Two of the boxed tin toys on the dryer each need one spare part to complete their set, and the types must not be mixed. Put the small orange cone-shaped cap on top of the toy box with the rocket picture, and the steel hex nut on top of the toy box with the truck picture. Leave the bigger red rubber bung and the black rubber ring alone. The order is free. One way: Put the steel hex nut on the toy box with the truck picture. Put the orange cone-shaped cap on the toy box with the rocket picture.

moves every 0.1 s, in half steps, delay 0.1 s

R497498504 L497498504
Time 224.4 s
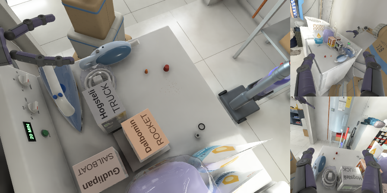C569 R457593319587527541546486412126t500426646i500574647e364572340 L530575449475521405406471518126t500575646i500426647e517559566

hold
hold
R498496501
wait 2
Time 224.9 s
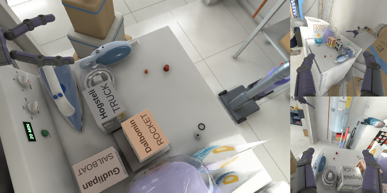C569 R457593319587527541546486412126t500426646i500574647e364572339 L530575449475521405406471518126t500575646i500426647e517559566

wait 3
R501496502498500501500t500501500i500499500
R515492490488502504500t500512500i500488500
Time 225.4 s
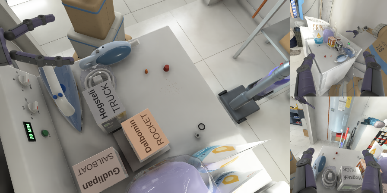C569 R457593319587527541546486412126t500426646i500574647e364572339 L530575449475521405406471518126t500575646i500426647e517559566

R532488478478504510500 L498498501
R552484465467506515500t500510499i500490499
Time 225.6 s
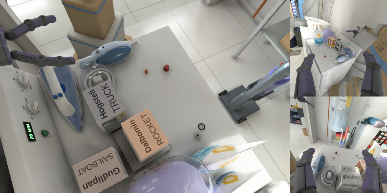C569 R460593317587531539545482413117t500433647i500566647e365570337 L530575449475521405406471518126t500575646i500426647e517559566

R568484457461510516500t500507499i500490499
R580486450458516516500t500506500i500489500
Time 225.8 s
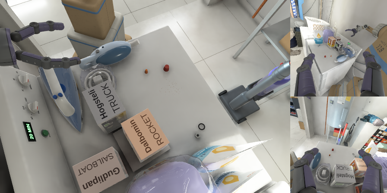C569 R464592314586538534545476414107t500438646i500561647e367569334 L530575449475521405406471518126t500575646i500426647e517559566

R590490447460520515500t500506500i500488500
R594494447467524511500t500506500i500488498
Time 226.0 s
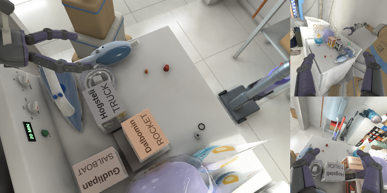C569 R475591306584550520542463417094t500443646i500553647e374565326 L531575449475521405406471518126t500575646i500426647e517559566

R593498450473528505500t500507500i500488494
R594504452476532502500t500508500i500487488e565486452
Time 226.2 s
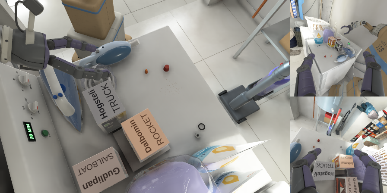C569 R486591300584554507536456418082t500447646i500545645e381562320 L531575449475521405406471518126t500575646i500426647e517559566

R594508454481532499500t500508499i500487486e568488457
R596512455486536494500t500508496i500489490
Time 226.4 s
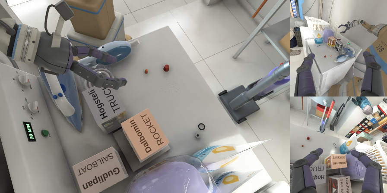C569 R496592295584555494527449418068t500452646i500536638e388561316 L531575449475521405406471518126t500575646i500426647e517559566

R597518457491538491500t500508492i500490495
R597524461495542487500t500509490i500492499
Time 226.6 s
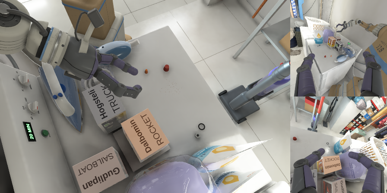C569 R507594289583552481516445418056t500457643i500529631e396559312 L531575449475521405406471518126t500575646i500426647e517558566

R598528463499546485500t500512488
R590530470503546480500t500510492
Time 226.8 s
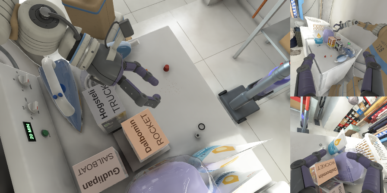C569 R518597285581548468500444417044t500464637i500524631e408556308 L531575449475521405406471518126t500575646i500426647e517558566

R584532475507546478500t500507496i500499500
R569528481509544479500t500505499
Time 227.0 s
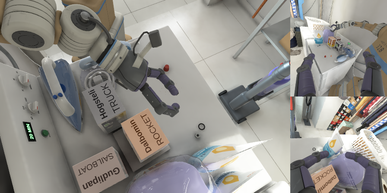C569 R528600281578543456483447417036t500471631i500523631e420556306 L531575449475521405406471518126t500575646i500426647e517558566

R557524488511540478500t500505500e597520503
R550522491512538480500t500503500e584554512
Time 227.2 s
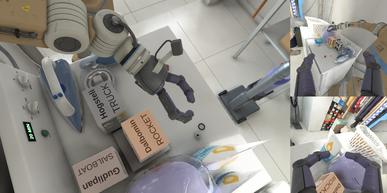C569 R535603279574540445466452419033t500474630i500523631e430557307 L531575449475521405406471518126t500575646i500426647e517559566

R545522494516538480500t500502500e571582518
R540528494519540481500e570590528
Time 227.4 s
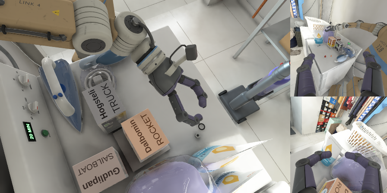C569 R541605278569538438453459422031t500476631i500523631e437565308 L531575449475521405406471518126t500575646i500426647e517558566

R538528495521544480500e577582538
R535524497524544481500e576570545
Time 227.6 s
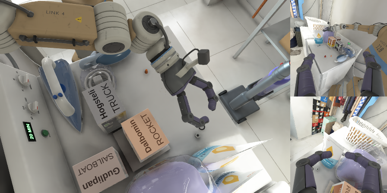C569 R546608277562538431438469428030t500476630i500523631e445574312 L531575449475521405406471518126t500575646i500426647e517558566

R530522500525544482500e581560554
R525522500525546487500e585546561
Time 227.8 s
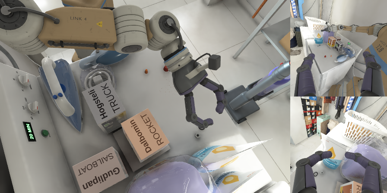C569 R549611276553541425425480436030t500476630i500523631e453581318 L531575449475521405406471518126t500575646i500426647e517558566

R523516501524546489500e590526565
R520514503524544494500e592510571
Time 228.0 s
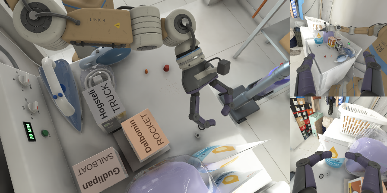C569 R552614276542546422415489448030t500476630i500523631e461584324 L531575449475521405406471518126t500575646i500426647e517558566

R516512505520542496500e589494573
R512510505519534497500e580480568
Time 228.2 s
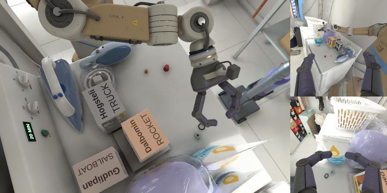C569 R554616276530553421408495462030t500476630i500523631e470584331 L531575449475521405406471518126t500575646i500426647e517559566

R510508506514526497500
R506508506510516497500
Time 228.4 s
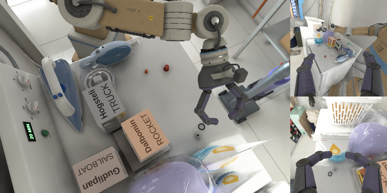C569 R555617277522557421404497471030t500476630i500523631e474583335 L531575449475521405406470518126t500575646i500426647e517559567

hold
hold
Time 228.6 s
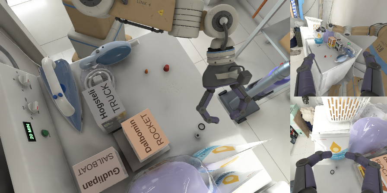C569 R557619278517561422403500478030t500476630i500523631e480580340 L531575450475520405406471518126t500575646i500426647e517558567

hold
hold
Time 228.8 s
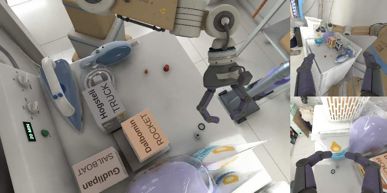C569 R557619277518561422403500478030t500476630i500523631e480580340 L531575450475520405406471518126t500575646i500426647e517558567

R496496500
hold
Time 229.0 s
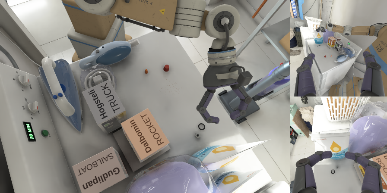C569 R556619277518560422403500478030t500476630i500523631e480580340 L531575449475521405406471518126t500575646i500426647e517558567

R496500502 L497500499
R496508500e511512517 L496508500e503512496
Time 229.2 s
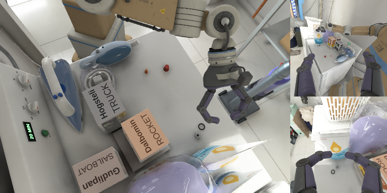C569 R557619277518560422403500478030t500476630i500523631e480580340 L531575449475521405406471518126t500575646i500426647e517558567

R494520501e513528520 L496520500e503524496
R494532501e513536520 L498532501e503536496
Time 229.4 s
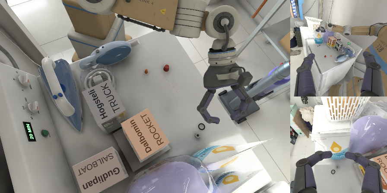C569 R557620277518560422403500478030t500476630i500523631e480581341 L531576449475521405406471518126t500575646i500426647e517559567

R495538503e514538522 L498538501e504540495
R494548501e516538525 L497548499e504542495
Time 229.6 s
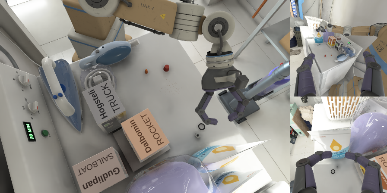C569 R557624277518561422403500477030t500476630i500523631e481586343 L531580449475521405406471518126t500575646i500426647e517563567

R494544501e515534519 L496544500e504542495
R494538501e512534514 L496538500e504542495
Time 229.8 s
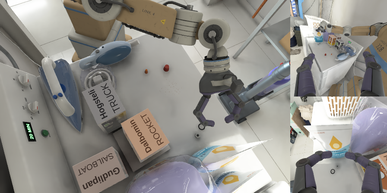C569 R557631277518561422403500478030t500476630i500523631e483593346 L531587449475520405406470518126t500575646i500426647e517570567

R494534501e511532512 L496536500e504542495
R494536501e511532512 L497538499e504538495
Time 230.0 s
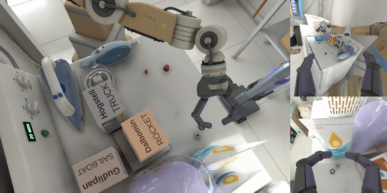C569 R557635277518561422403500478030t500476630i500523631e483597347 L531591450475520405406471518126t500575646i500426647e517574567

R494536501e510532510 L497536499e504542495
R494534501e510532510 L497534499e504542495
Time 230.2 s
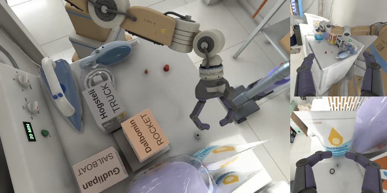C569 R557639277518560422403500478030t500476630i500523631e484601347 L531596450475520405406471518126t500575646i500426647e517579567

R495534503e510532510 L497536499e504542495
R494536501e509532509 L497536499e504540495
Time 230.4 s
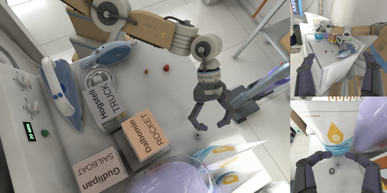C569 R557643277518560422403500478030t500476630i500523631e484605348 L531600449475520405406471518126t500575646i500426647e517583567

R494538501e510532510 L497540499e505540497
R494540501e510532510 L496540500e504540498
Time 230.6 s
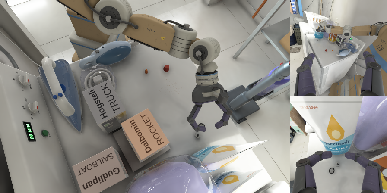C569 R557648277518560422403500478030t500476630i500523631e485609349 L531604449475520405406471518126t500575646i500426647e517587566

R494536501e509534509 L496536500e504544498
R492538502e509534509 L497540499e504546495
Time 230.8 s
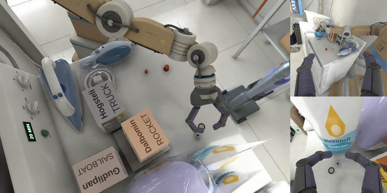C569 R557651277518560422403500478030t500476630i500523631e485611349 L531608449475520405406471518126t500575646i500426647e517589567

R494536501e509532509 L497538499e504544495
R494538501e508532507 L497538499e505542497
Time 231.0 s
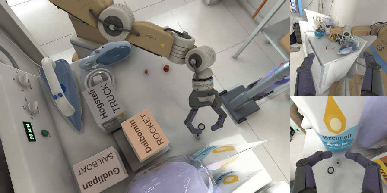C569 R557657277518560422403500478030t500476630i500523631e486617351 L531613449475521405406470518126t500575646i500426647e517596567

R494538501e508534507 L497538499e505544497
R494538501e509534509 L497540499e505546497
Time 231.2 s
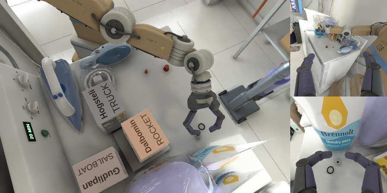C569 R557660277518560422403500478030t500476630i500523631e487619351 L531617449475521405406470518126t500575646i500426647e517599567

R494538501e509532509 L496540500e504546498
R492534502e509530509 L497534499e504542498
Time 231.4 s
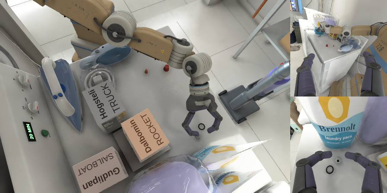C569 R557666277518560422403500478030t500476630i500523631e488626352 L531622449475521405406470518126t500575646i500426647e517606567

R495522503e508528507 L497524499e505538497
R494512501e508514507 L497512499e504526498
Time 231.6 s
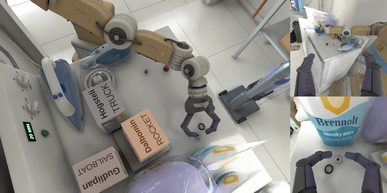C569 R557669277518560422403500478030t500476630i500523631e488627352 L531625449475520405406471518126t500575646i500426647e517608567

hold
L496498500
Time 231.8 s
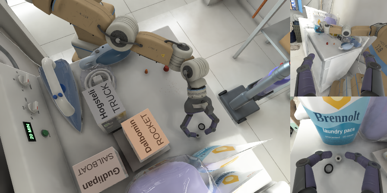C569 R557671277518560422403500477030t500476630i500523631e489630353 L531627449475520405406470518126t500575646i500426647e517611567

hold
hold
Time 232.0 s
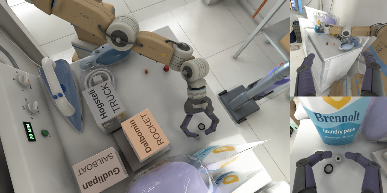C569 R557671277518560422403500478030t500476630i500523631e489629353 L531627450475520405406471518126t500575646i500426647e517611567

hold
R495500503
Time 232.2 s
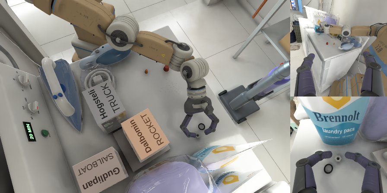C569 R557671277518560422403500478030t500476630i500523631e489629353 L531627450475520405406471518126t500575646i500426647e517611567

R495506503
R495522503
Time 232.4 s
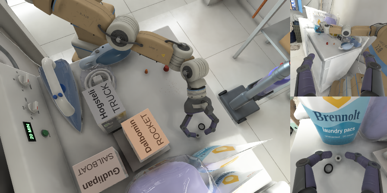C569 R557671277518560422403500478030t500476630i500523631e489629353 L531627450475520405406471518126t500575646i500426647e517611567

R496536500
R495534498e497502499
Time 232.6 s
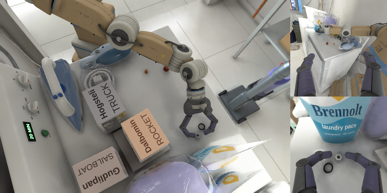C569 R557675277518560422403500478030t500476630i500523631e489629354 L531627450475520405406471518126t500575646i500426647e517611567

R493524499e495510496
hold
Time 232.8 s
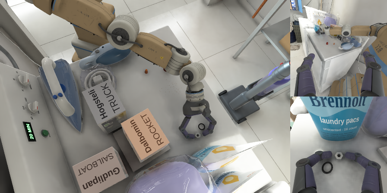C569 R557679277518560422402500478030t500477630i500523631e489630353 L531627450475520405406471518126t500575646i500426647e517611567

hold
R491502500
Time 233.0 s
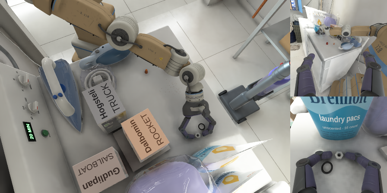C569 R557679277518560422403500478030t500477630i500523631e489630353 L531627450475520405406471518126t500575646i500426647e517611567

Rt500504500i500495500
hold
R491502500500500500500i500495500
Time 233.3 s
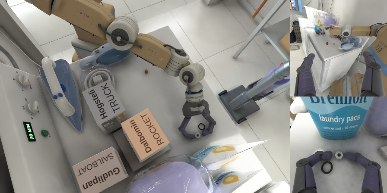C569 R557679277518560422403500478029t500477630i500522631e489630353 L531627450475520405406471518126t500575646i500426647e517611567

Rt500503500i500495500
Ri500495500
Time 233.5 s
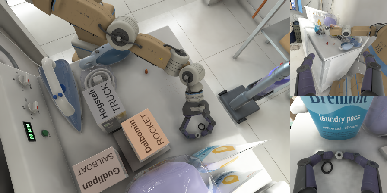C569 R557679277518560422403500478022t500480630i500519630e489630353 L531627450475520405406471518126t500575646i500426647e517611567

Rt500503500i500495500
Rt500503500i500495500
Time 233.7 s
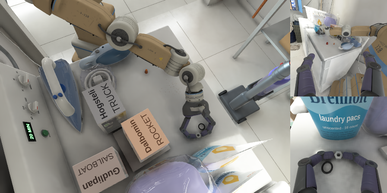C569 R557679277518560422403500478017t500482630i500515630e489630353 L531627450475520405406471518126t500575646i500426647e517611567

R491502500t500499500i500499500
Rt500500499i500497498
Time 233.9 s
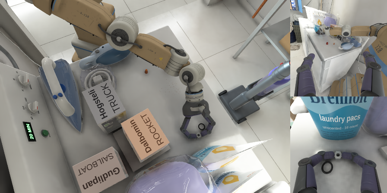C569 R557679277518560422403500478015t500482630i500514631e489630353 L531627450475520405406471518126t500575646i500426647e517611567

Rt500501499i500496498
Rt500503499i500496498
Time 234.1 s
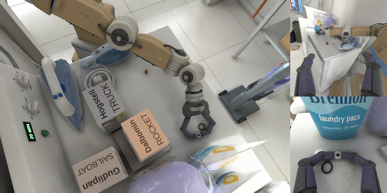C569 R557679277518560422403500478015t500482629i500513630e489630353 L531627450475520405406471518126t500575646i500426647e517611567

Rt500503500i500496499
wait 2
R491498500 L496496497
R491490500e500488500 L496488497e503490496
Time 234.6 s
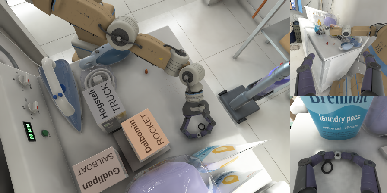C569 R557679277518560422403500478015t500482629i500513630e489630353 L531627450475520405406471518126t500575646i500426647e517611567

R491478500e500474500 L497476499e503476496
R492464502e500462500 L496466500e503466496
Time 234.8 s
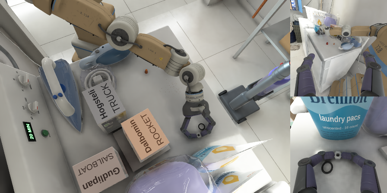C569 R557678277518560422403500478015t500482630i500513630e489628353 L531626449475520405406470518126t500575646i500426647e517609567

R492454502i500497499e497456499 L496456500e503458496
R492446502e499454498 L497448499e503454496
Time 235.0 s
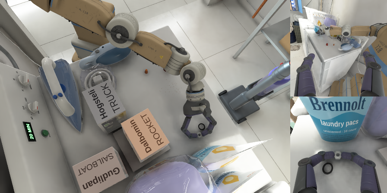C569 R557674277518560422403500478015t500482630i500513630e489623353 L530622450475520405406471518126t500575646i500426647e517605567

R492442502e499454498 L497444499e504452495
R492444502e499454498 L497446499e503454496
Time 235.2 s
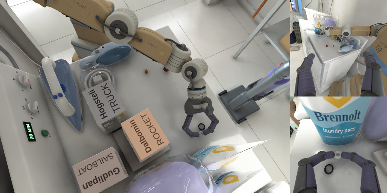C569 R557670277518560422403500478015t500482630i500514631e489621353 L531618450475520405406471518126t500575646i500426647e517602567

R491450500e499454498 L497452499e503456496
R491454500e499456498 L497454499e504456495
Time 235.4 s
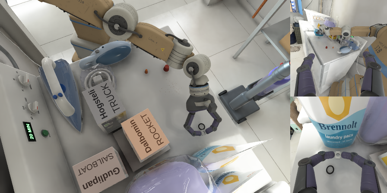C569 R557664277518560422403500478015t500483630i500514631e489616353 L530612450475521405406471518126t500575646i500426647e517597567

R492454502e499458498 L497454499e504458495
R492456502e499458498 L497458499e504458495
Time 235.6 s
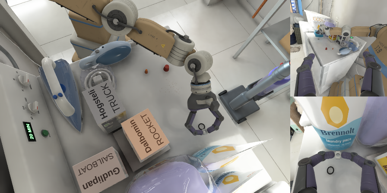C569 R557658277518560422403500478015t500483630i500514631e488609353 L531606450475521405406471518126t500575646i500426647e517590567

R492456502e499456498 L497458499e503458496
R492454502e499454498 L497454499e503456496
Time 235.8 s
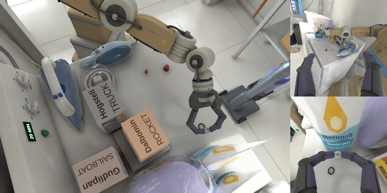C569 R557654277518560422403500478015t500483630i500514631e488604353 L531602450475521405406470518126t500575646i500426647e517585567

R492454502e500454500 L497454499e504456495
R492454502e500456500 L497454499e504458495
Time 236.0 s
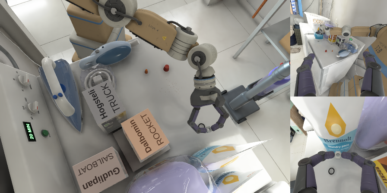C569 R557649277518560422403500478015t500483630i500514631e488599353 L531597450475520405406471518126t500575646i500426647e517580567

R493454504e499458498 L497456499e504460495
R492452502e499456498 L497454499e503458496
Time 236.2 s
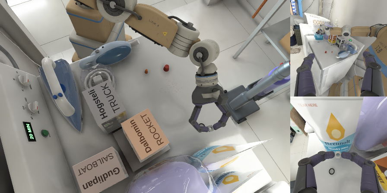C569 R557645277518560422403500478015t500483630i500514631e488595352 L531592450475520405406471518126t500575646i500426647e517576567

R492454502e500456500 L497456499e503458496
R492458502e500458500 L496458500e503460496
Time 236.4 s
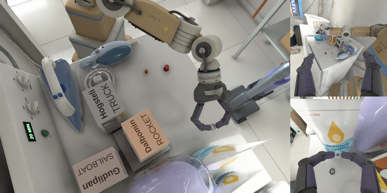C569 R557640277518560422403500478015t500483630i500514631e488590352 L531588450475520405406471518126t500575646i500426647e517571567

R492456502e499458498 L496458500e503460496
R491454500e499456498 L497456499e504458495
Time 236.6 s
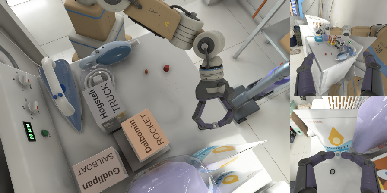C569 R557637277518560422403500478015t500483630i500514631e488588352 L531584450475520405406471518126t500575646i500426647e517569567

R491458500e500456500 L497460499e504460495
R492464502e500456500 L497464499e504462495
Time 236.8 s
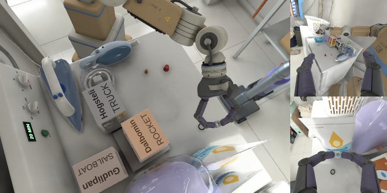C569 R557633277518560422403500478015t500483630i500514631e487584352 L531580450475521405406470518126t500575646i500426647e517564567

R490476503e500468500 L497478499e504472495
L497490499
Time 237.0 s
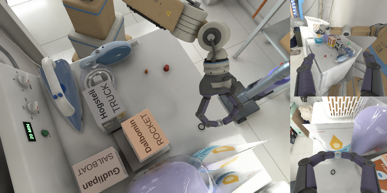C569 R557628277518560422403500478015t500483630i500514631e487577352 L531576450475520405406471518126t500575646i500426647e517559567

R492494502
hold
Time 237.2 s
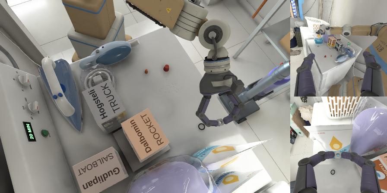C569 R557628277518560422403500478015t500483630i500514631e487577352 L531576450475520405406471518126t500575646i500426647e517558567

hold
hold
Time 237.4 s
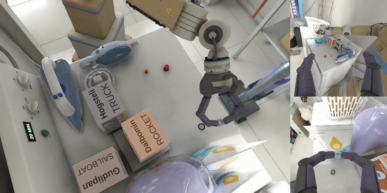C569 R557628277518560422403500478015t500483630i500514631e487577352 L531576450475520405406470518126t500575646i500426647e517558567

R480492506e483534493
R465490510500498500500e465568485 L495496498
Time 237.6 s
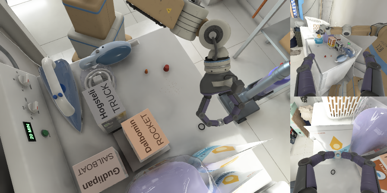C569 R557628277518560422403500478015t500483630i500514631e487577352 L531576450475520405406471518126t500575646i500426647e517558567

R448494512500490500500e444592480 L495496498
R440496512500482500500e430592479
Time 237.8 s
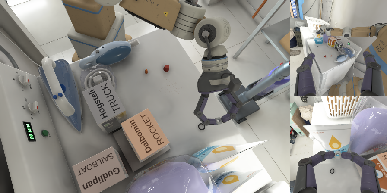C569 R554627278519560423403500476015t500483630i500514631e480591349 L531575450475520405406470518126t500575646i500426647e517558567

R431500510500476500500
R422502515500470500500
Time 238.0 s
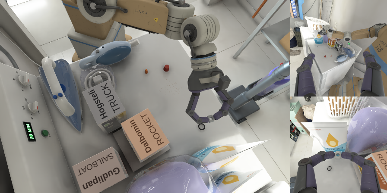C569 R548627280526561425405501468015t500483630i500514631e470601346 L531575450475520405406471518126t500575646i500426647e517559567

R412504518498466501500
R402506521498466501500i500496498
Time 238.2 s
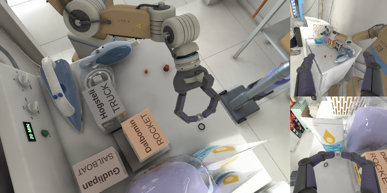C569 R540628282534561428410501457015t500483630i500514631e457609343 L531575449475520405406471518126t500575646i500426647e517559567

R397504524500468500500
R395504525500474500500
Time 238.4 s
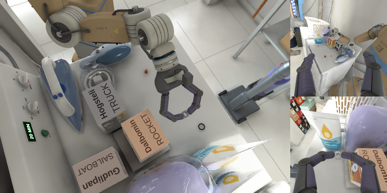C569 R532628283541561432414500449015t500483630i500514631e450613343 L530575449475520405406471518126t500575646i500426647e517559567

R395506525498482501500e417554574
R395508525498490501500e433542582
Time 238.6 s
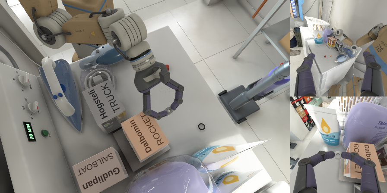C569 R519629287549561437421501439015t500483630i500514630e435623353 L530575449475521405406471518126t500575646i500426647e517559566

R394510523500498500500e440532582
R394512523500506500500e437520568
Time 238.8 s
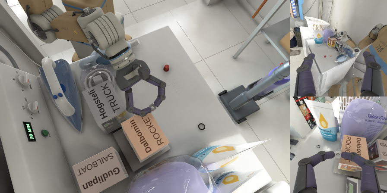C569 R510630289551560438423500437015t500483630i500514630e432625358 L530575449475521405406471518126t500575646i500426647e517558566

R399514523500512500500e425510547
R403516523500514500500
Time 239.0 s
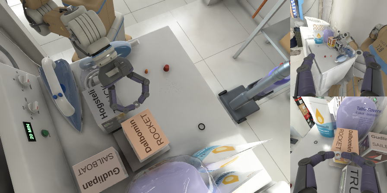C569 R497632292549560437421500439015t500483630i500514630e421628369 L531575449475520405406471518126t500575646i500426647e517558566

R413518520500514500500e417494522
R426518515e433494536
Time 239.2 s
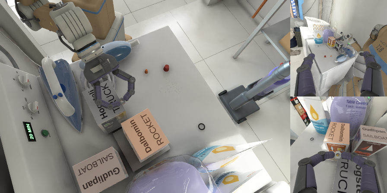C569 R487633295546560435418501443015t500483630i500514630e412628373 L531575449475520405406471518126t500575646i500426647e517558566

R446518509e458494541
R465520507e473496530
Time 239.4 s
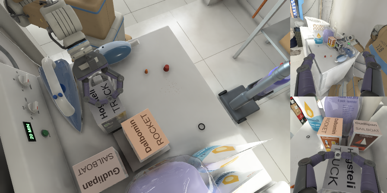C569 R480636296544560433417500445015t500483630i500514630e407627377 L530575449475520405406471518126t500575646i500426647e517559566

R482514505500500500500e485496515
R494506501e496498505
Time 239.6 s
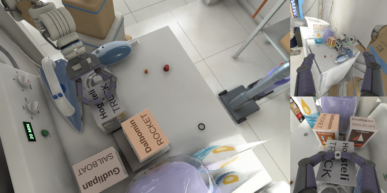C569 R477637296544560434417500445015t500483630i500514630e405627379 L530575450475520405406471518126t500575646i500426647e517559566

hold
R497498499
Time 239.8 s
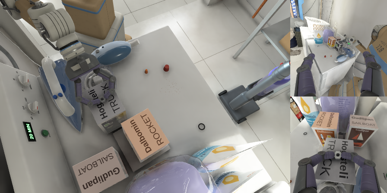C569 R477638297544560433417500445015t500483630i500514630e405627379 L531575449475520405406471518126t500575646i500426647e517558566

hold
hold
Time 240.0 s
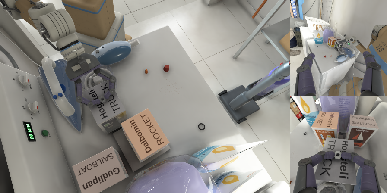C569 R477638297544560433417500445015t500483630i500514630e404627379 L531575449475520405406471518126t500575646i500426647e517558566

hold
hold
R496496500
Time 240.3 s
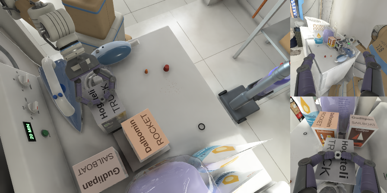C569 R477638297544560433417500445015t500483630i500514630e404627379 L531575449475520405406471518126t500575646i500426647e517558566

hold
hold
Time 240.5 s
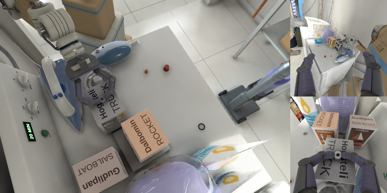C569 R477638297544560433417500445015t500483630i500514630e404627379 L531575449475520405406471518126t500575646i500426647e517558566

hold
R496500497
Rt500501499i500497499
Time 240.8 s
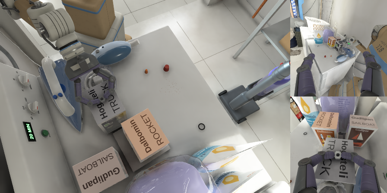C569 R476638297544560433417500445015t500483630i500514630e404626379 L531575449475520405406471518126t500575646i500426647e517558566

R497500499t500501500i500499500
Rt500499500i500501500
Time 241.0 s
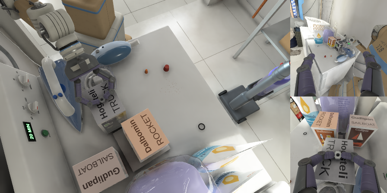C569 R476638297544560433417500445015t500482630i500514631e404626379 L531575449475521405406471518126t500575646i500426647e517558566

Rt500497500i500503500
Rt500495500i500505500
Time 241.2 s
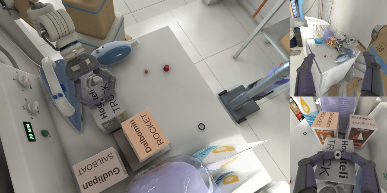C569 R476638297544560433417500445017t500482630i500515631e404626379 L531575449475521405406471518126t500575646i500426647e517558566

hold
Rt500499500i500504500
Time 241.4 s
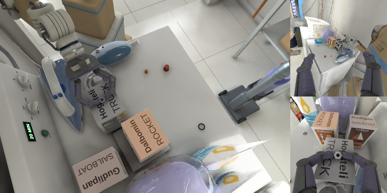C569 R476638297544560433417500445024t500478630i500518631e404626379 L531575449475520405406471518126t500575646i500426647e517558566

Rt500501500
hold
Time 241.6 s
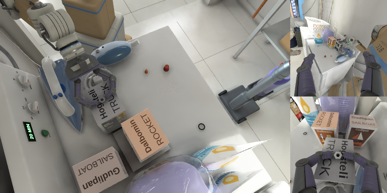C569 R476638297544560433417500445025t500479630i500520631e404626379 L531575449475520405406471518126t500575646i500426647e517558566

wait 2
Re490498485
Re467490463
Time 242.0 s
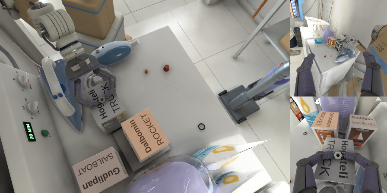C569 R477638297544560433417500445025t500479630i500520631e403626378 L531575449475520405406471518126t500575646i500426647e517559566

Re453480446
Re452474440
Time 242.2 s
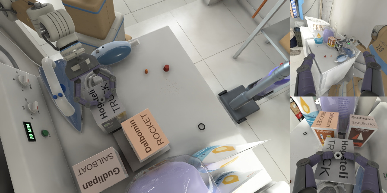C569 R477638297544560433416500445025t500479630i500520631e401626376 L531575450475520405406470518126t500575646i500426647e517559566

Re456470435
R498496501t500499500i500501500e462470438
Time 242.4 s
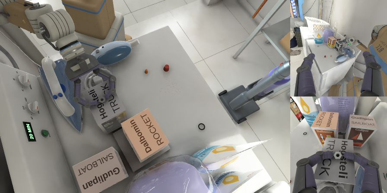C569 R476638297544560433416500445025t500479630i500520631e395623370 L530575449475520405406471518126t500575646i500426647e517559566

R498488508e484484466
R498476517e514508506
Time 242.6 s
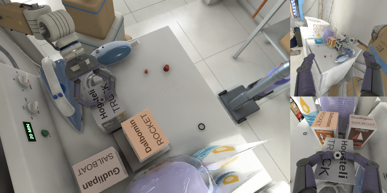C569 R476638297544560433416500445026t500478630i500521631e390619362 L530575449475521405406471518126t500575646i500426647e517559566

R501474522e559536550
R503476523497502499500e613554587
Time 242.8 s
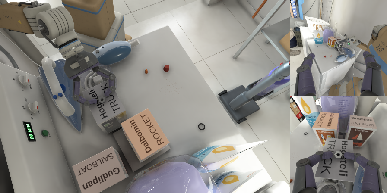C569 R476636298544560433417500445027t500478630i500521631e391620363 L530575449475521405406471518126t500575646i500426647e517559566

R506482524e660548612
R505490527e686524622
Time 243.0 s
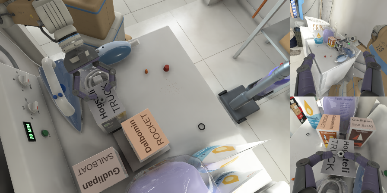C569 R477633301544559433416501445027t500478630i500521631e402626372 L530575449475521405406471518126t500575646i500426647e517559566

R510496535497496499500e576504577
R518500547491490496500e435492514
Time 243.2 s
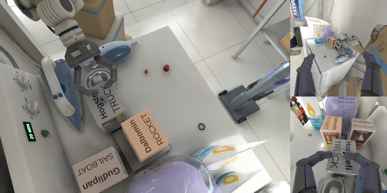C569 R479631305545559433417501445027t500478630i500521631e421629387 L531576450475520405406470518126t500575646i500426647e517559566

R520500550486486491500e384484487
R529504559486482487500e396478488
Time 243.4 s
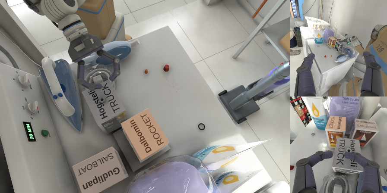C569 R481632310548556432419499441027t500478630i500521631e408627386 L531575450475520405406470518126t500575646i500426647e517559566

R547510575485476485500e412474493
R556522583489472488500e434478492
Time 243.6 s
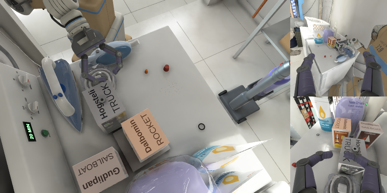C569 R485632317556550433423500436027t500478630i500521631e399625386 L530575450475521405406471518126t500575646i500426647e517559566

R557534581494472492500e458484489
R553546574499472498500e482494483
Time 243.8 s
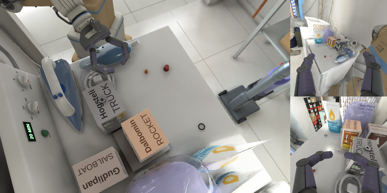C569 R491635326564545438430500429027t500478630i500521631e395623386 L531575450475520405406471518126t500575646i500426647e517558566

R549556562506472508500
R546564552513472516500
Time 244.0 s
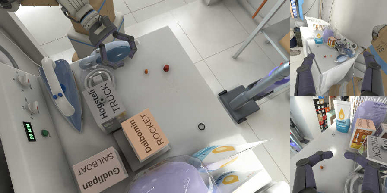C569 R497641334569546444437500422027t500478630i500521631e395624384 L531575450475520405406470518126t500575646i500426647e517559566

R539564538515476519500
R533564528518478525500
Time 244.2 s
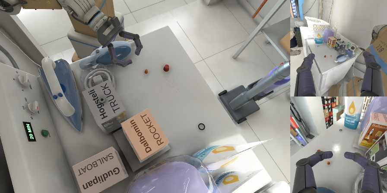C569 R502648340571553453445500416027t500478630i500521631e398625380 L531575450475520405406471518126t500575646i500426647e517559566

R527558517517480527500
R523556508515482528500
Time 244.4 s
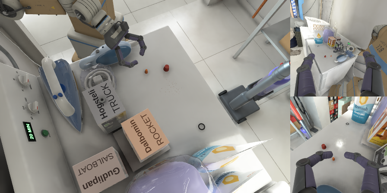C569 R506655343569562462451500413027t500478630i500521631e401626374 L531575450475520405406471518126t500575646i500426647e517559566

R520554503515482528500
R515548499512486523500
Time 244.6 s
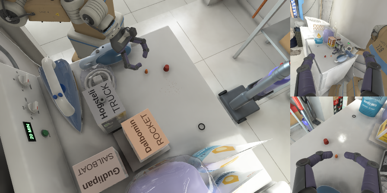C569 R509662343564570469457500410027t500478630i500521631e405626369 L531575450475521405406471518126t500575646i500426647e517559566

R512538496509492516500
R509522500
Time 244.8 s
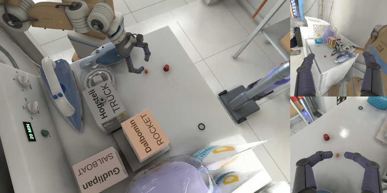C569 R510667343559576474461500408027t500478630i500521631e409627368 L531575449475521405406471518126t500575646i500426647e517559566

hold
hold
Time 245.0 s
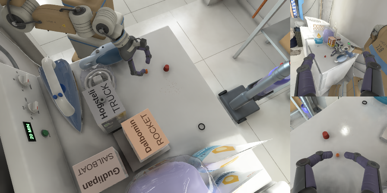C569 R511669343558578476461500408027t500478630i500521631e410627368 L531575449475521405406471518126t500575646i500426647e517559566

hold
R499500498
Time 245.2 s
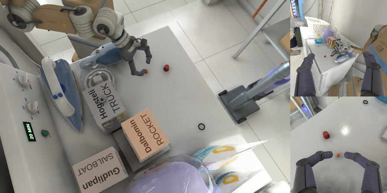C569 R511669343558578476462500408027t500478630i500521631e410627368 L531575450475520405406471518126t500575646i500426647e517559566

R501506497
R502514499
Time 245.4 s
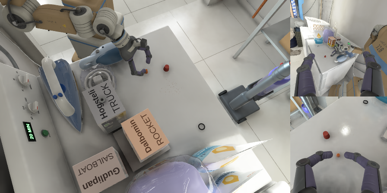C569 R511670343558578476462500408027t500478630i500521631e410627368 L531575450475520405406471518126t500575646i500426647e517559566

R502528499
R502538499
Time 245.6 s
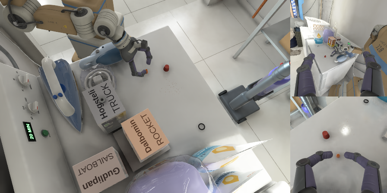C569 R512672343558578476462500408027t500478630i500521631e410627368 L531575450475520405406471518126t500575646i500426647e517559566

R500534500
R497524499
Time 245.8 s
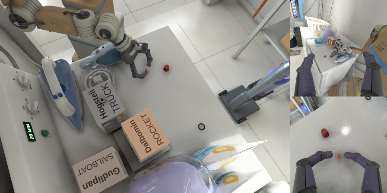C569 R512676343558578476462500408027t500478630i500521631e411627369 L531575450475520405406471518126t500575646i500426647e517559566

R497510499
R497502499
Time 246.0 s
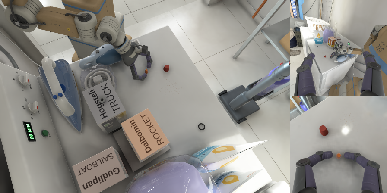C569 R512679343558578476462500408027t500478630i500521631e411627369 L531575450475520405406471518126t500575646i500426647e517559566

hold
Rt500506500i500495500
hold
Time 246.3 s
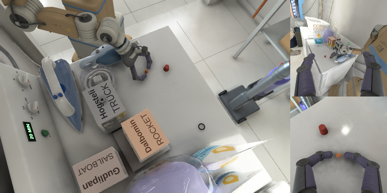C569 R512679343558578476462500408027t500478630i500521631e411627369 L531575450475520405406471518126t500575646i500426647e517559566

Ri500495500
Rt500503500i500495500
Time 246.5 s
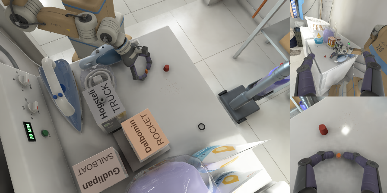C569 R512679343558578476462500408018t500483630i500517631e411627369 L531575450475520405406471518126t500575646i500426647e517559566

Ri500495500
Rt500502500i500495500
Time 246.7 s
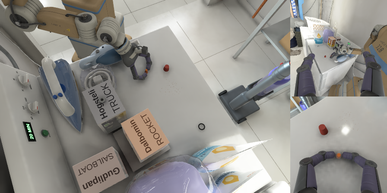C569 R512679343558578476462500408015t500484630i500516631e411627369 L531575450475520405406471518126t500575646i500426647e517559566

Rt500503500i500495500
Rt500501500i500498500
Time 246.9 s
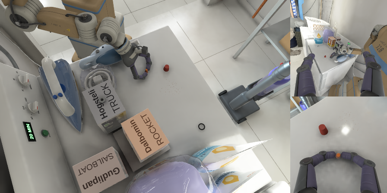C569 R512679343558578476462500408011t500485630i500512631e411627369 L531575450475520405406471518126t500575646i500426647e517559566

Rt500501499i500497498
hold
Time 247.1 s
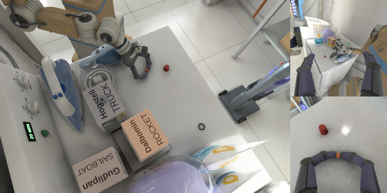C569 R512679343558578476462500408010t500485630i500512631e411627369 L531575450475520405406471518126t500575646i500426647e517559566

Rt500502499i500496498
hold
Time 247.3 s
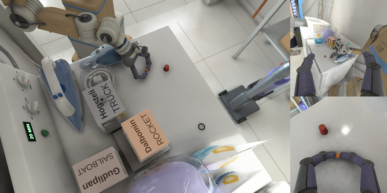C569 R512679343558578476462500408009t500485630i500511630e411627369 L531575450475520405406471518126t500575646i500426647e517559566

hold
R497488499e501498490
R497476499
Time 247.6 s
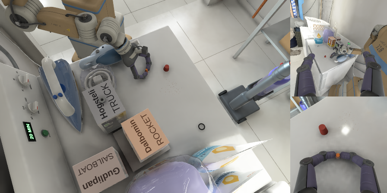C569 R512679343558578476462500408009t500486630i500511631e411627368 L531575450475520405406471518126t500575646i500426647e517559566

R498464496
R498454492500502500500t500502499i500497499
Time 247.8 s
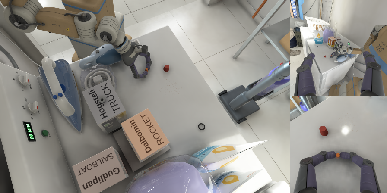C569 R512676343558578476462500408006t500487630i500509630e411627368 L531575450475520405406471518126t500575646i500426647e517559566

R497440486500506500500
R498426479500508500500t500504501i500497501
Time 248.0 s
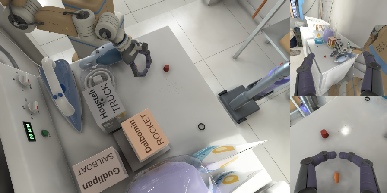C569 R512672342558578476461500408004t500487629i500508629e411627368 L531575450475520405406471518126t500575646i500426647e517559566

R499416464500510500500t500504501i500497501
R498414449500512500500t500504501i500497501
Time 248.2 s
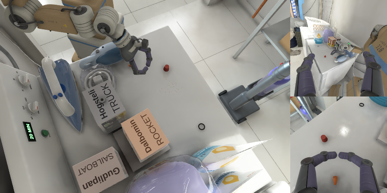C569 R512663339557578473458500409000t500490630i500506630e414628370 L531575450475520405406471518126t500575646i500426647e517559566

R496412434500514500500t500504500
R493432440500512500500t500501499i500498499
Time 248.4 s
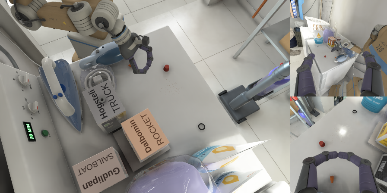C569 R512653333556578471454500411000t500491631i500506631e423629378 L531575449475520405406471518126t500575646i500426647e517559566

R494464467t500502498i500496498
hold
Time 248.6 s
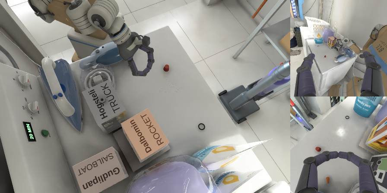C569 R512647328555578469450501413000t500492630i500506631e431629382 L531575450475520405406470518126t500575646i500426647e517559566

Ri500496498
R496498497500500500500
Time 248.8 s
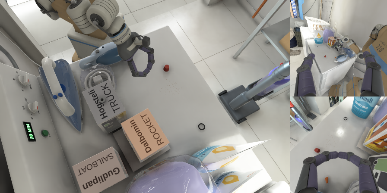C569 R512647327555578469450500413000t500492630i500505631e430629382 L531575450475520405406470518126t500575646i500426647e517559566

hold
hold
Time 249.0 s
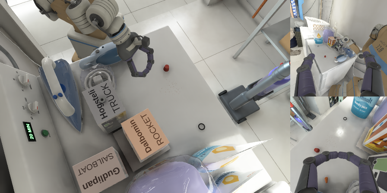C569 R511647327555578469450500413000t500492630i500505631e430629382 L530575450475520405406471518126t500575646i500426647e517558566

R493510513505498509500t500501499i500497498
R489522526510498519500t500496500i500504500
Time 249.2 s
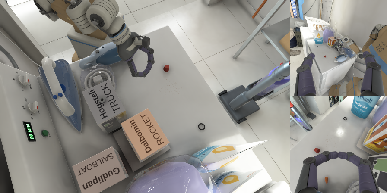C569 R512647327555578469450500413000t500492630i500505631e430629382 L531575450475520405406471518126t500575646i500426647e517559566

R485530535514496526500t500489500i500513500
R482536542519494531500t500486501i500517500
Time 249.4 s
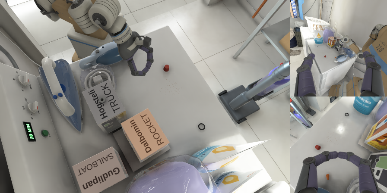C569 R510650331547584473451500413000t500489630i500506630e432629381 L531575450475520405406471518126t500575646i500426647e517559566

R481538544520494533500
R479540545518496533500
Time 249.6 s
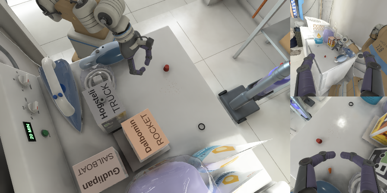C569 R509654334541589478453500412016t500482630i500515630e433628381 L531575450475520405406471518126t500575646i500426647e517559566

R477540542518496533500t500498499
R473540539518494533500t500500499
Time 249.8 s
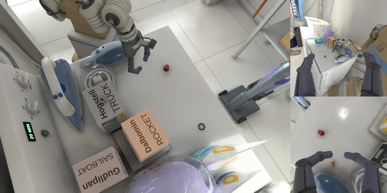C569 R506658340529594485454500411028t500477631i500521630e436628381 L531575450475520405406471518126t500575646i500426647e517559566

R472540536518494533500
R469540530515496533500
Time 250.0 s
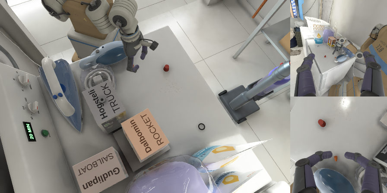C569 R503664345514599493457500410029t500477630i500522630e439627380 L531575450475520405406471518126t500575646i500426647e517558566

R470534521511496526500
R476524511509498516500
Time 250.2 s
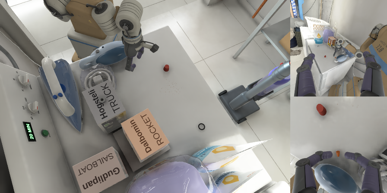C569 R499669349502600498458499409029t500477630i500522630e440627379 L531575450475520405406471518126t500575646i500426647e517558566

R486512503
hold
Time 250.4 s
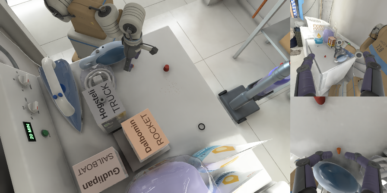C569 R497671350498600501459500409029t500477630i500522630e440627379 L531575450475520405406471518126t500575646i500426647e517558566

hold
R497498499
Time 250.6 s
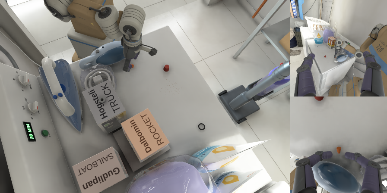C569 R497671350498600501459500409029t500477630i500522630e440627379 L531575450475520405406471518126t500575646i500426647e517558566

R497500499
R497508499
R496520500500498500500
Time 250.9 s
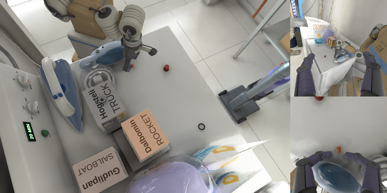C569 R497672350498600501459500409029t500477630i500522630e439627379 L531575450475520405406471518126t500575646i500426647e517558566

R496530500
R495532498
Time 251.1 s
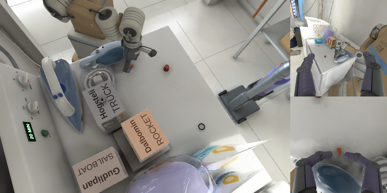C569 R497676350497600501459500409029t500477630i500522630e438627379 L531575450475520405406471518126t500575646i500426647e517559566

R495526498500500500500
R497518499
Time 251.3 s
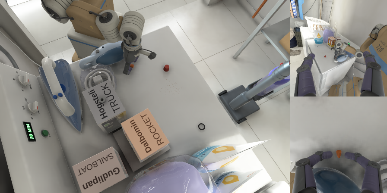C569 R496679350497600501459500409029t500477630i500522630e437628378 L531575450475520405406471518126t500575646i500426647e517559566

R497510499
R497502499
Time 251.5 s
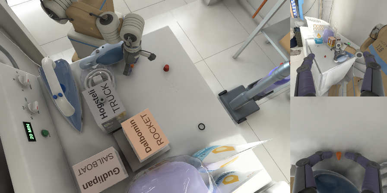C569 R496680350497600501459500409028t500477630i500522630e437628378 L531575450475520405406471518126t500575646i500426647e517558566

hold
Rt500505501i500496501
hold
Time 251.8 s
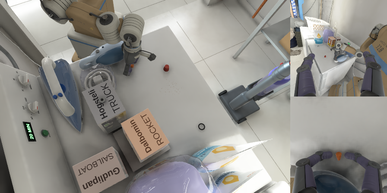C569 R496680350497600501459500409028t500477630i500522630e437628378 L531575450475520405406471518126t500575646i500426647e517559566

Ri500496500
Rt500503500i500495500
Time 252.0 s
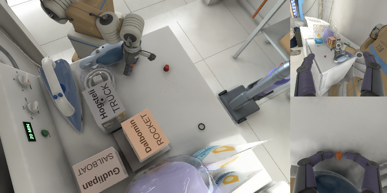C569 R496680350497600501459500409021t500482630i500519630e437628378 L531575450475520405406471518126t500575646i500426647e517559566

Ri500495500
Rt500502500
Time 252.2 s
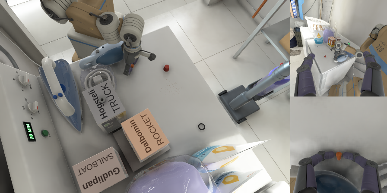C569 R496680350498600501459500409018t500483630i500517630e437628378 L531575450475520405406471518126t500575646i500426647e517559566

Rt500503500i500496500
Ri500496501
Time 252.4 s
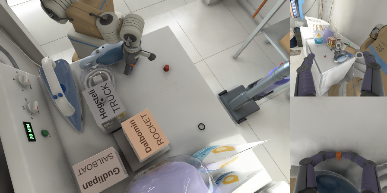C569 R496680350497600501459500409014t500484629i500514630e437628378 L531575450475520405406471518126t500575646i500426647e517559566

Rt500498500i500500501
Rt500500499i500498499
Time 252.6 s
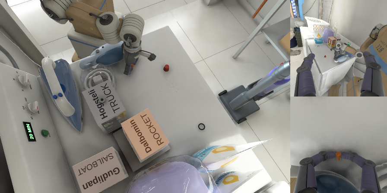C569 R496680350497600501459500409011t500485630i500513630e437628378 L531575450475520405406471518126t500575646i500426647e517559566

Ri500498498
Rt500503500i500497499
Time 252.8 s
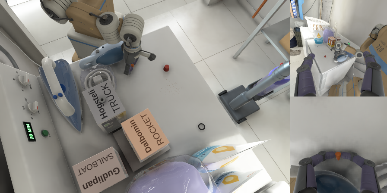C569 R496680350497600501459500409012t500484629i500513630e437628378 L531575450475520405406471518126t500575646i500426647e517559566

hold
Rt500502500
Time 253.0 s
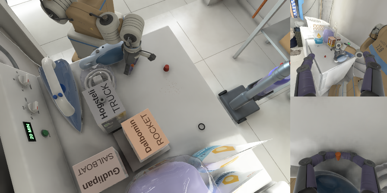C569 R496680350497600501459500409011t500485629i500512630e437628378 L531575450475520405406471518126t500575646i500426647e517559566

Ri500497499
R497498499
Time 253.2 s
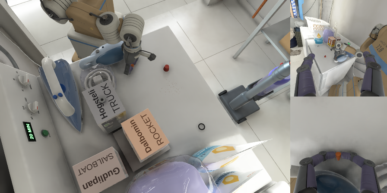C569 R496680350497600501459500409011t500485629i500512630e437628378 L531575450475520405406471518126t500575646i500426647e517559566

R497492499
R499484498
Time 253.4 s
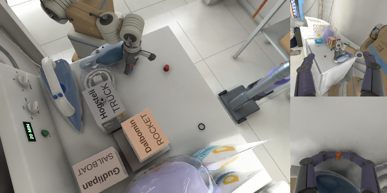C569 R496680350497600501459500409011t500485630i500512630e437628378 L531575450475520405406471518126t500575646i500426647e517559566

R501474497499500498500
R504464495497500495500
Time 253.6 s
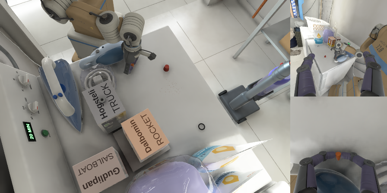C569 R497677350498600501459500409011t500485630i500512630e438628378 L531575450475520405406471518126t500575646i500426647e517559566

R507456492496500488500
R510448485492500481500e504500516
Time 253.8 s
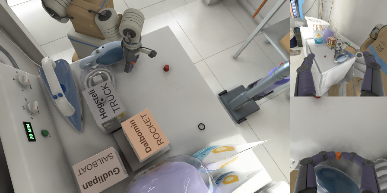C569 R498673349502600499459500409011t500485630i500512630e438628379 L531575450475520405406471518126t500575646i500426647e517558566

R515444478489500476500
R519438472487500471500
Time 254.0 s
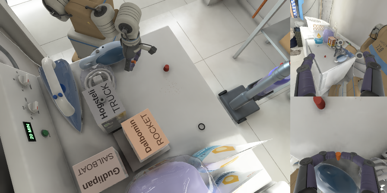C569 R500667347511599495459500409011t500485630i500512630e438628382 L531575450475520405406471518126t500575646i500426647e517559566

R521436464486504469500
R522438456485506467500
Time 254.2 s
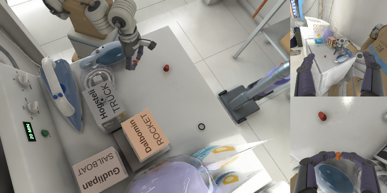C569 R503660343522597490458500409011t500485630i500512630e437628383 L531575450475520405406471518126t500575646i500426647e517559566

R522438447482508467500
R518438440483510468500
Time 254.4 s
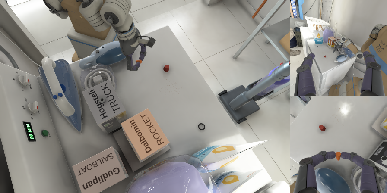C569 R506653338533593483456500410011t500485630i500512630e437628383 L531575450475520405406471518126t500575646i500426647e517559566

R517434430485512472500
R515434422485512476500
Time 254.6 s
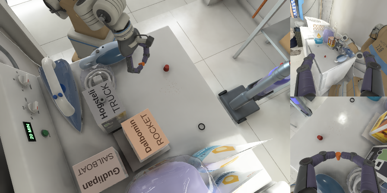C569 R508646330542588477452500412011t500485630i500512630e439627382 L531575450475520405406471518126t500575646i500426647e517559566

R508438414489514483500
R504442410494514492500
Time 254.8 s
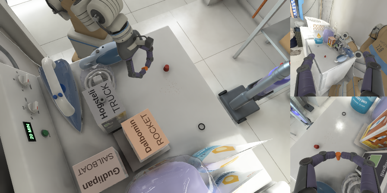C569 R510640321547584471448500415011t500485630i500512630e443626379 L531575450475520405406471518126t500575646i500426647e517559566

R500446402501514502500
R497452397508512511500
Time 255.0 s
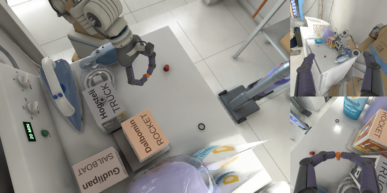C569 R510634311545584469444500417011t500485630i500512630e450624372 L531575450475520405406471518126t500575646i500426647e517559566

R493462399515512519500
R492472404519512526500
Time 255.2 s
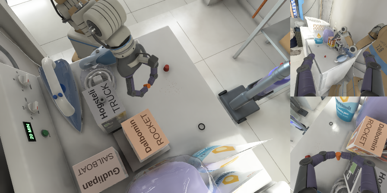C569 R510631302541587471441500419011t500485630i500512630e453621367 L531575450475520405406471518126t500575646i500426647e517559566

R490482414521510530500
R490492426521508527500
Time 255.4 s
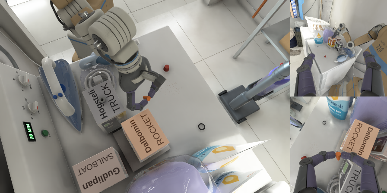C569 R509629290527594478437500422011t500485630i500512630e460611349 L531575449475521405406471518126t500575646i500426647e517559566

R488502431523508526500
R491512441523506526500
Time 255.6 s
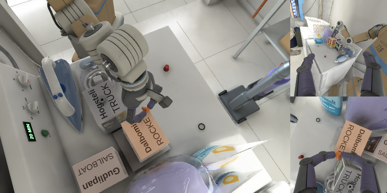C569 R508629283517598486435500424011t500485630i500512630e462603339 L531575449475521405406471518126t500575646i500426647e517559567

R493522449521502527500
R494530463519500524500
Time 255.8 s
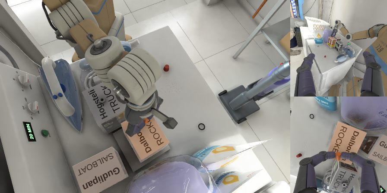C569 R507631278509599493434500425011t500485630i500512630e463598335 L530575449475521405406471518126t500575646i500426647e517559567

R492530477512500514500
R494522492505500504500
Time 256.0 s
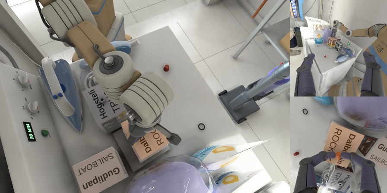C569 R506635274499600501434500425011t500485630i500512630e464585326 L531575449475521405406471518126t500575646i500426647e517559567

R498512501
hold
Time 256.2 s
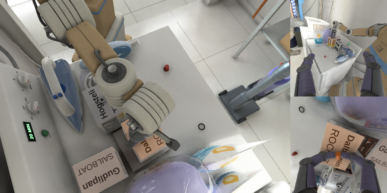C569 R506637274499600501434500425011t500485630i500512630e464585326 L530575449475521405406471518126t500575646i500426647e517559567

hold
hold
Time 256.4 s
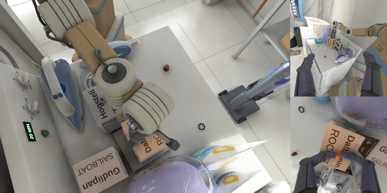C569 R506637274499600501434500425011t500485630i500512630e464585326 L530575449475521405406471518126t500575646i500426647e517559567

hold
hold
R497496506
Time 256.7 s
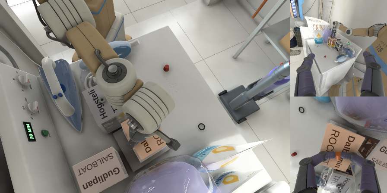C569 R507637274500600501434500425011t500485630i500512630e464585326 L531575449475521405406471518126t500575646i500426647e517559567

hold
R497496506
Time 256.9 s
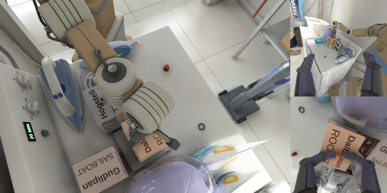C569 R506637274500600501434500425011t500485630i500512630e464585326 L530575449475521405406471518126t500575646i500426647e517559567

hold
hold
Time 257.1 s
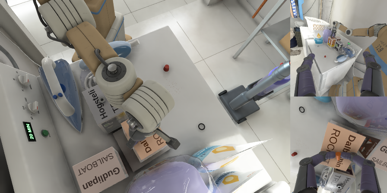C569 R506637274500600501434500425011t500485630i500512630e464586327 L531575449475521405406471518126t500575646i500426647e517559567

hold
Rt500501500i500499500
Rt500501500i500499500
Rt500498500i500502500
Rt500496500i500504500
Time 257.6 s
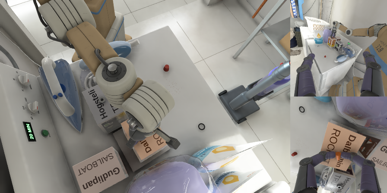C569 R506637274500600501434500425011t500485630i500513631e464586327 L531575449475521405406471518126t500575646i500426647e517559567

Rt500493500i500508500
Rt500495500
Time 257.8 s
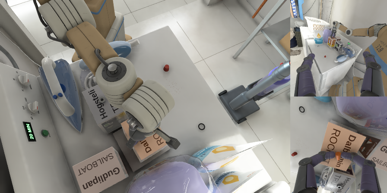C569 R506637274500600501434500425015t500483630i500514630e464586327 L531575449475521405406471518126t500575646i500426647e517559567

hold
hold
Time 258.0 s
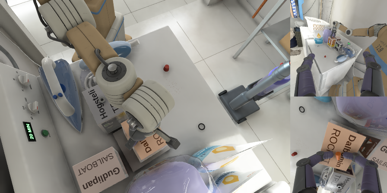C569 R506637274500600501434500425024t500479630i500519631e464586327 L531575449475521405406471518126t500575646i500426647e517559567

hold
hold
R497490504t500496500i500505500
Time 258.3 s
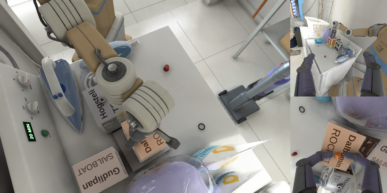C569 R506637274500600501434500425027t500478630i500521631e464586327 L531575449475521405406471518126t500575646i500426647e517559567

R497476504496500497500
R497460506490500490500t500490502i500509500
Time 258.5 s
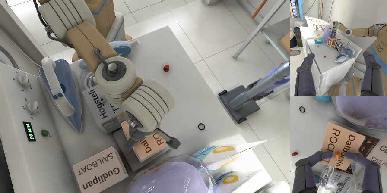C569 R507635274500600500434500425033t500475630i500524631e464587327 L531575449475521405406471518126t500575646i500426647e517559567

R495450507482500480500t500489506i500514508
R490446507478500476500t500489507
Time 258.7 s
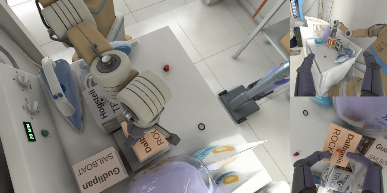C569 R507630275508599493434500425046t500468633i500530633e463593330 L531575449475521405406471518126t500575646i500426647e517559567

R487448509477500474500t500494505
R488448511476500472500e501542540
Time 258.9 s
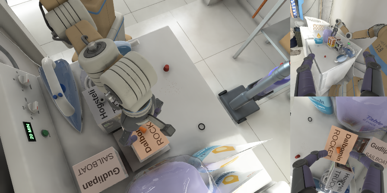C569 R506624275518597484434500425059t500463637i500538638e462599334 L530575449475521405406471518126t500575646i500426647e517559567

R488448511476500472500
R487450509477500474500
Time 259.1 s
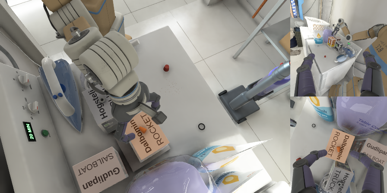C569 R505620276526594478434500425059t500463638i500538639e462601337 L530575449475521405406471518126t500575646i500426647e517559566

R487456509479500477500
R490468507485500485500t500499500
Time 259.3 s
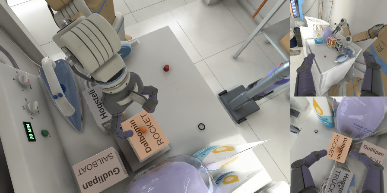C569 R504615277535589470434500425059t500463638i500538639e462604341 L531575449475521405406471518126t500575646i500426647e517559566

R496484505
R498496501499500498500
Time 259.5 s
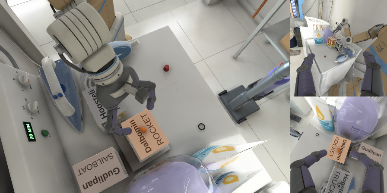C569 R503612277539586466434500425060t500462638i500538639e463606344 L530575449475521405406471518126t500575646i500426647e517559566

R497498499
hold
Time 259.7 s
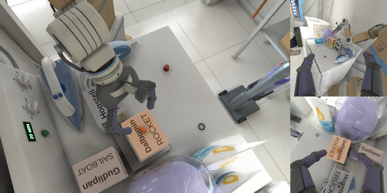C569 R504612277539585466434500425060t500462638i500538639e463606344 L531575449475521405406471518126t500575646i500426647e517559566

hold
hold
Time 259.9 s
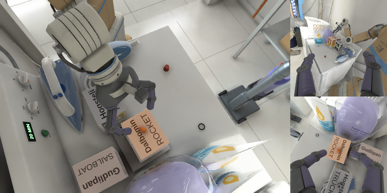C569 R503612277539585466434500425060t500462638i500538639e463606344 L531575449475521405406471518126t500575646i500426647e517559566

hold
hold
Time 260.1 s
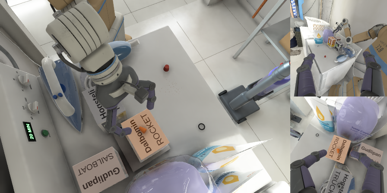C569 R503612277539585466434500425060t500462638i500538639e463606344 L531575449475521405406471518126t500575646i500426647e517559566

hold
hold
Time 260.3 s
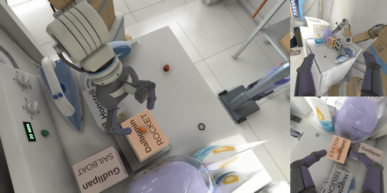C569 R503612277539586466434500425060t500462638i500538639e463606344 L531575449475521405406471518126t500575646i500426647e517559566

hold
hold
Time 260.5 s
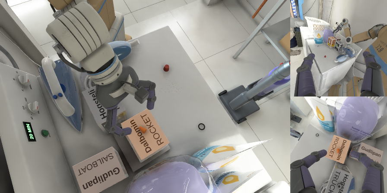C569 R503612277539586466434500425060t500462638i500538639e463606344 L531575449475521405406471518126t500575646i500426647e517559566

done
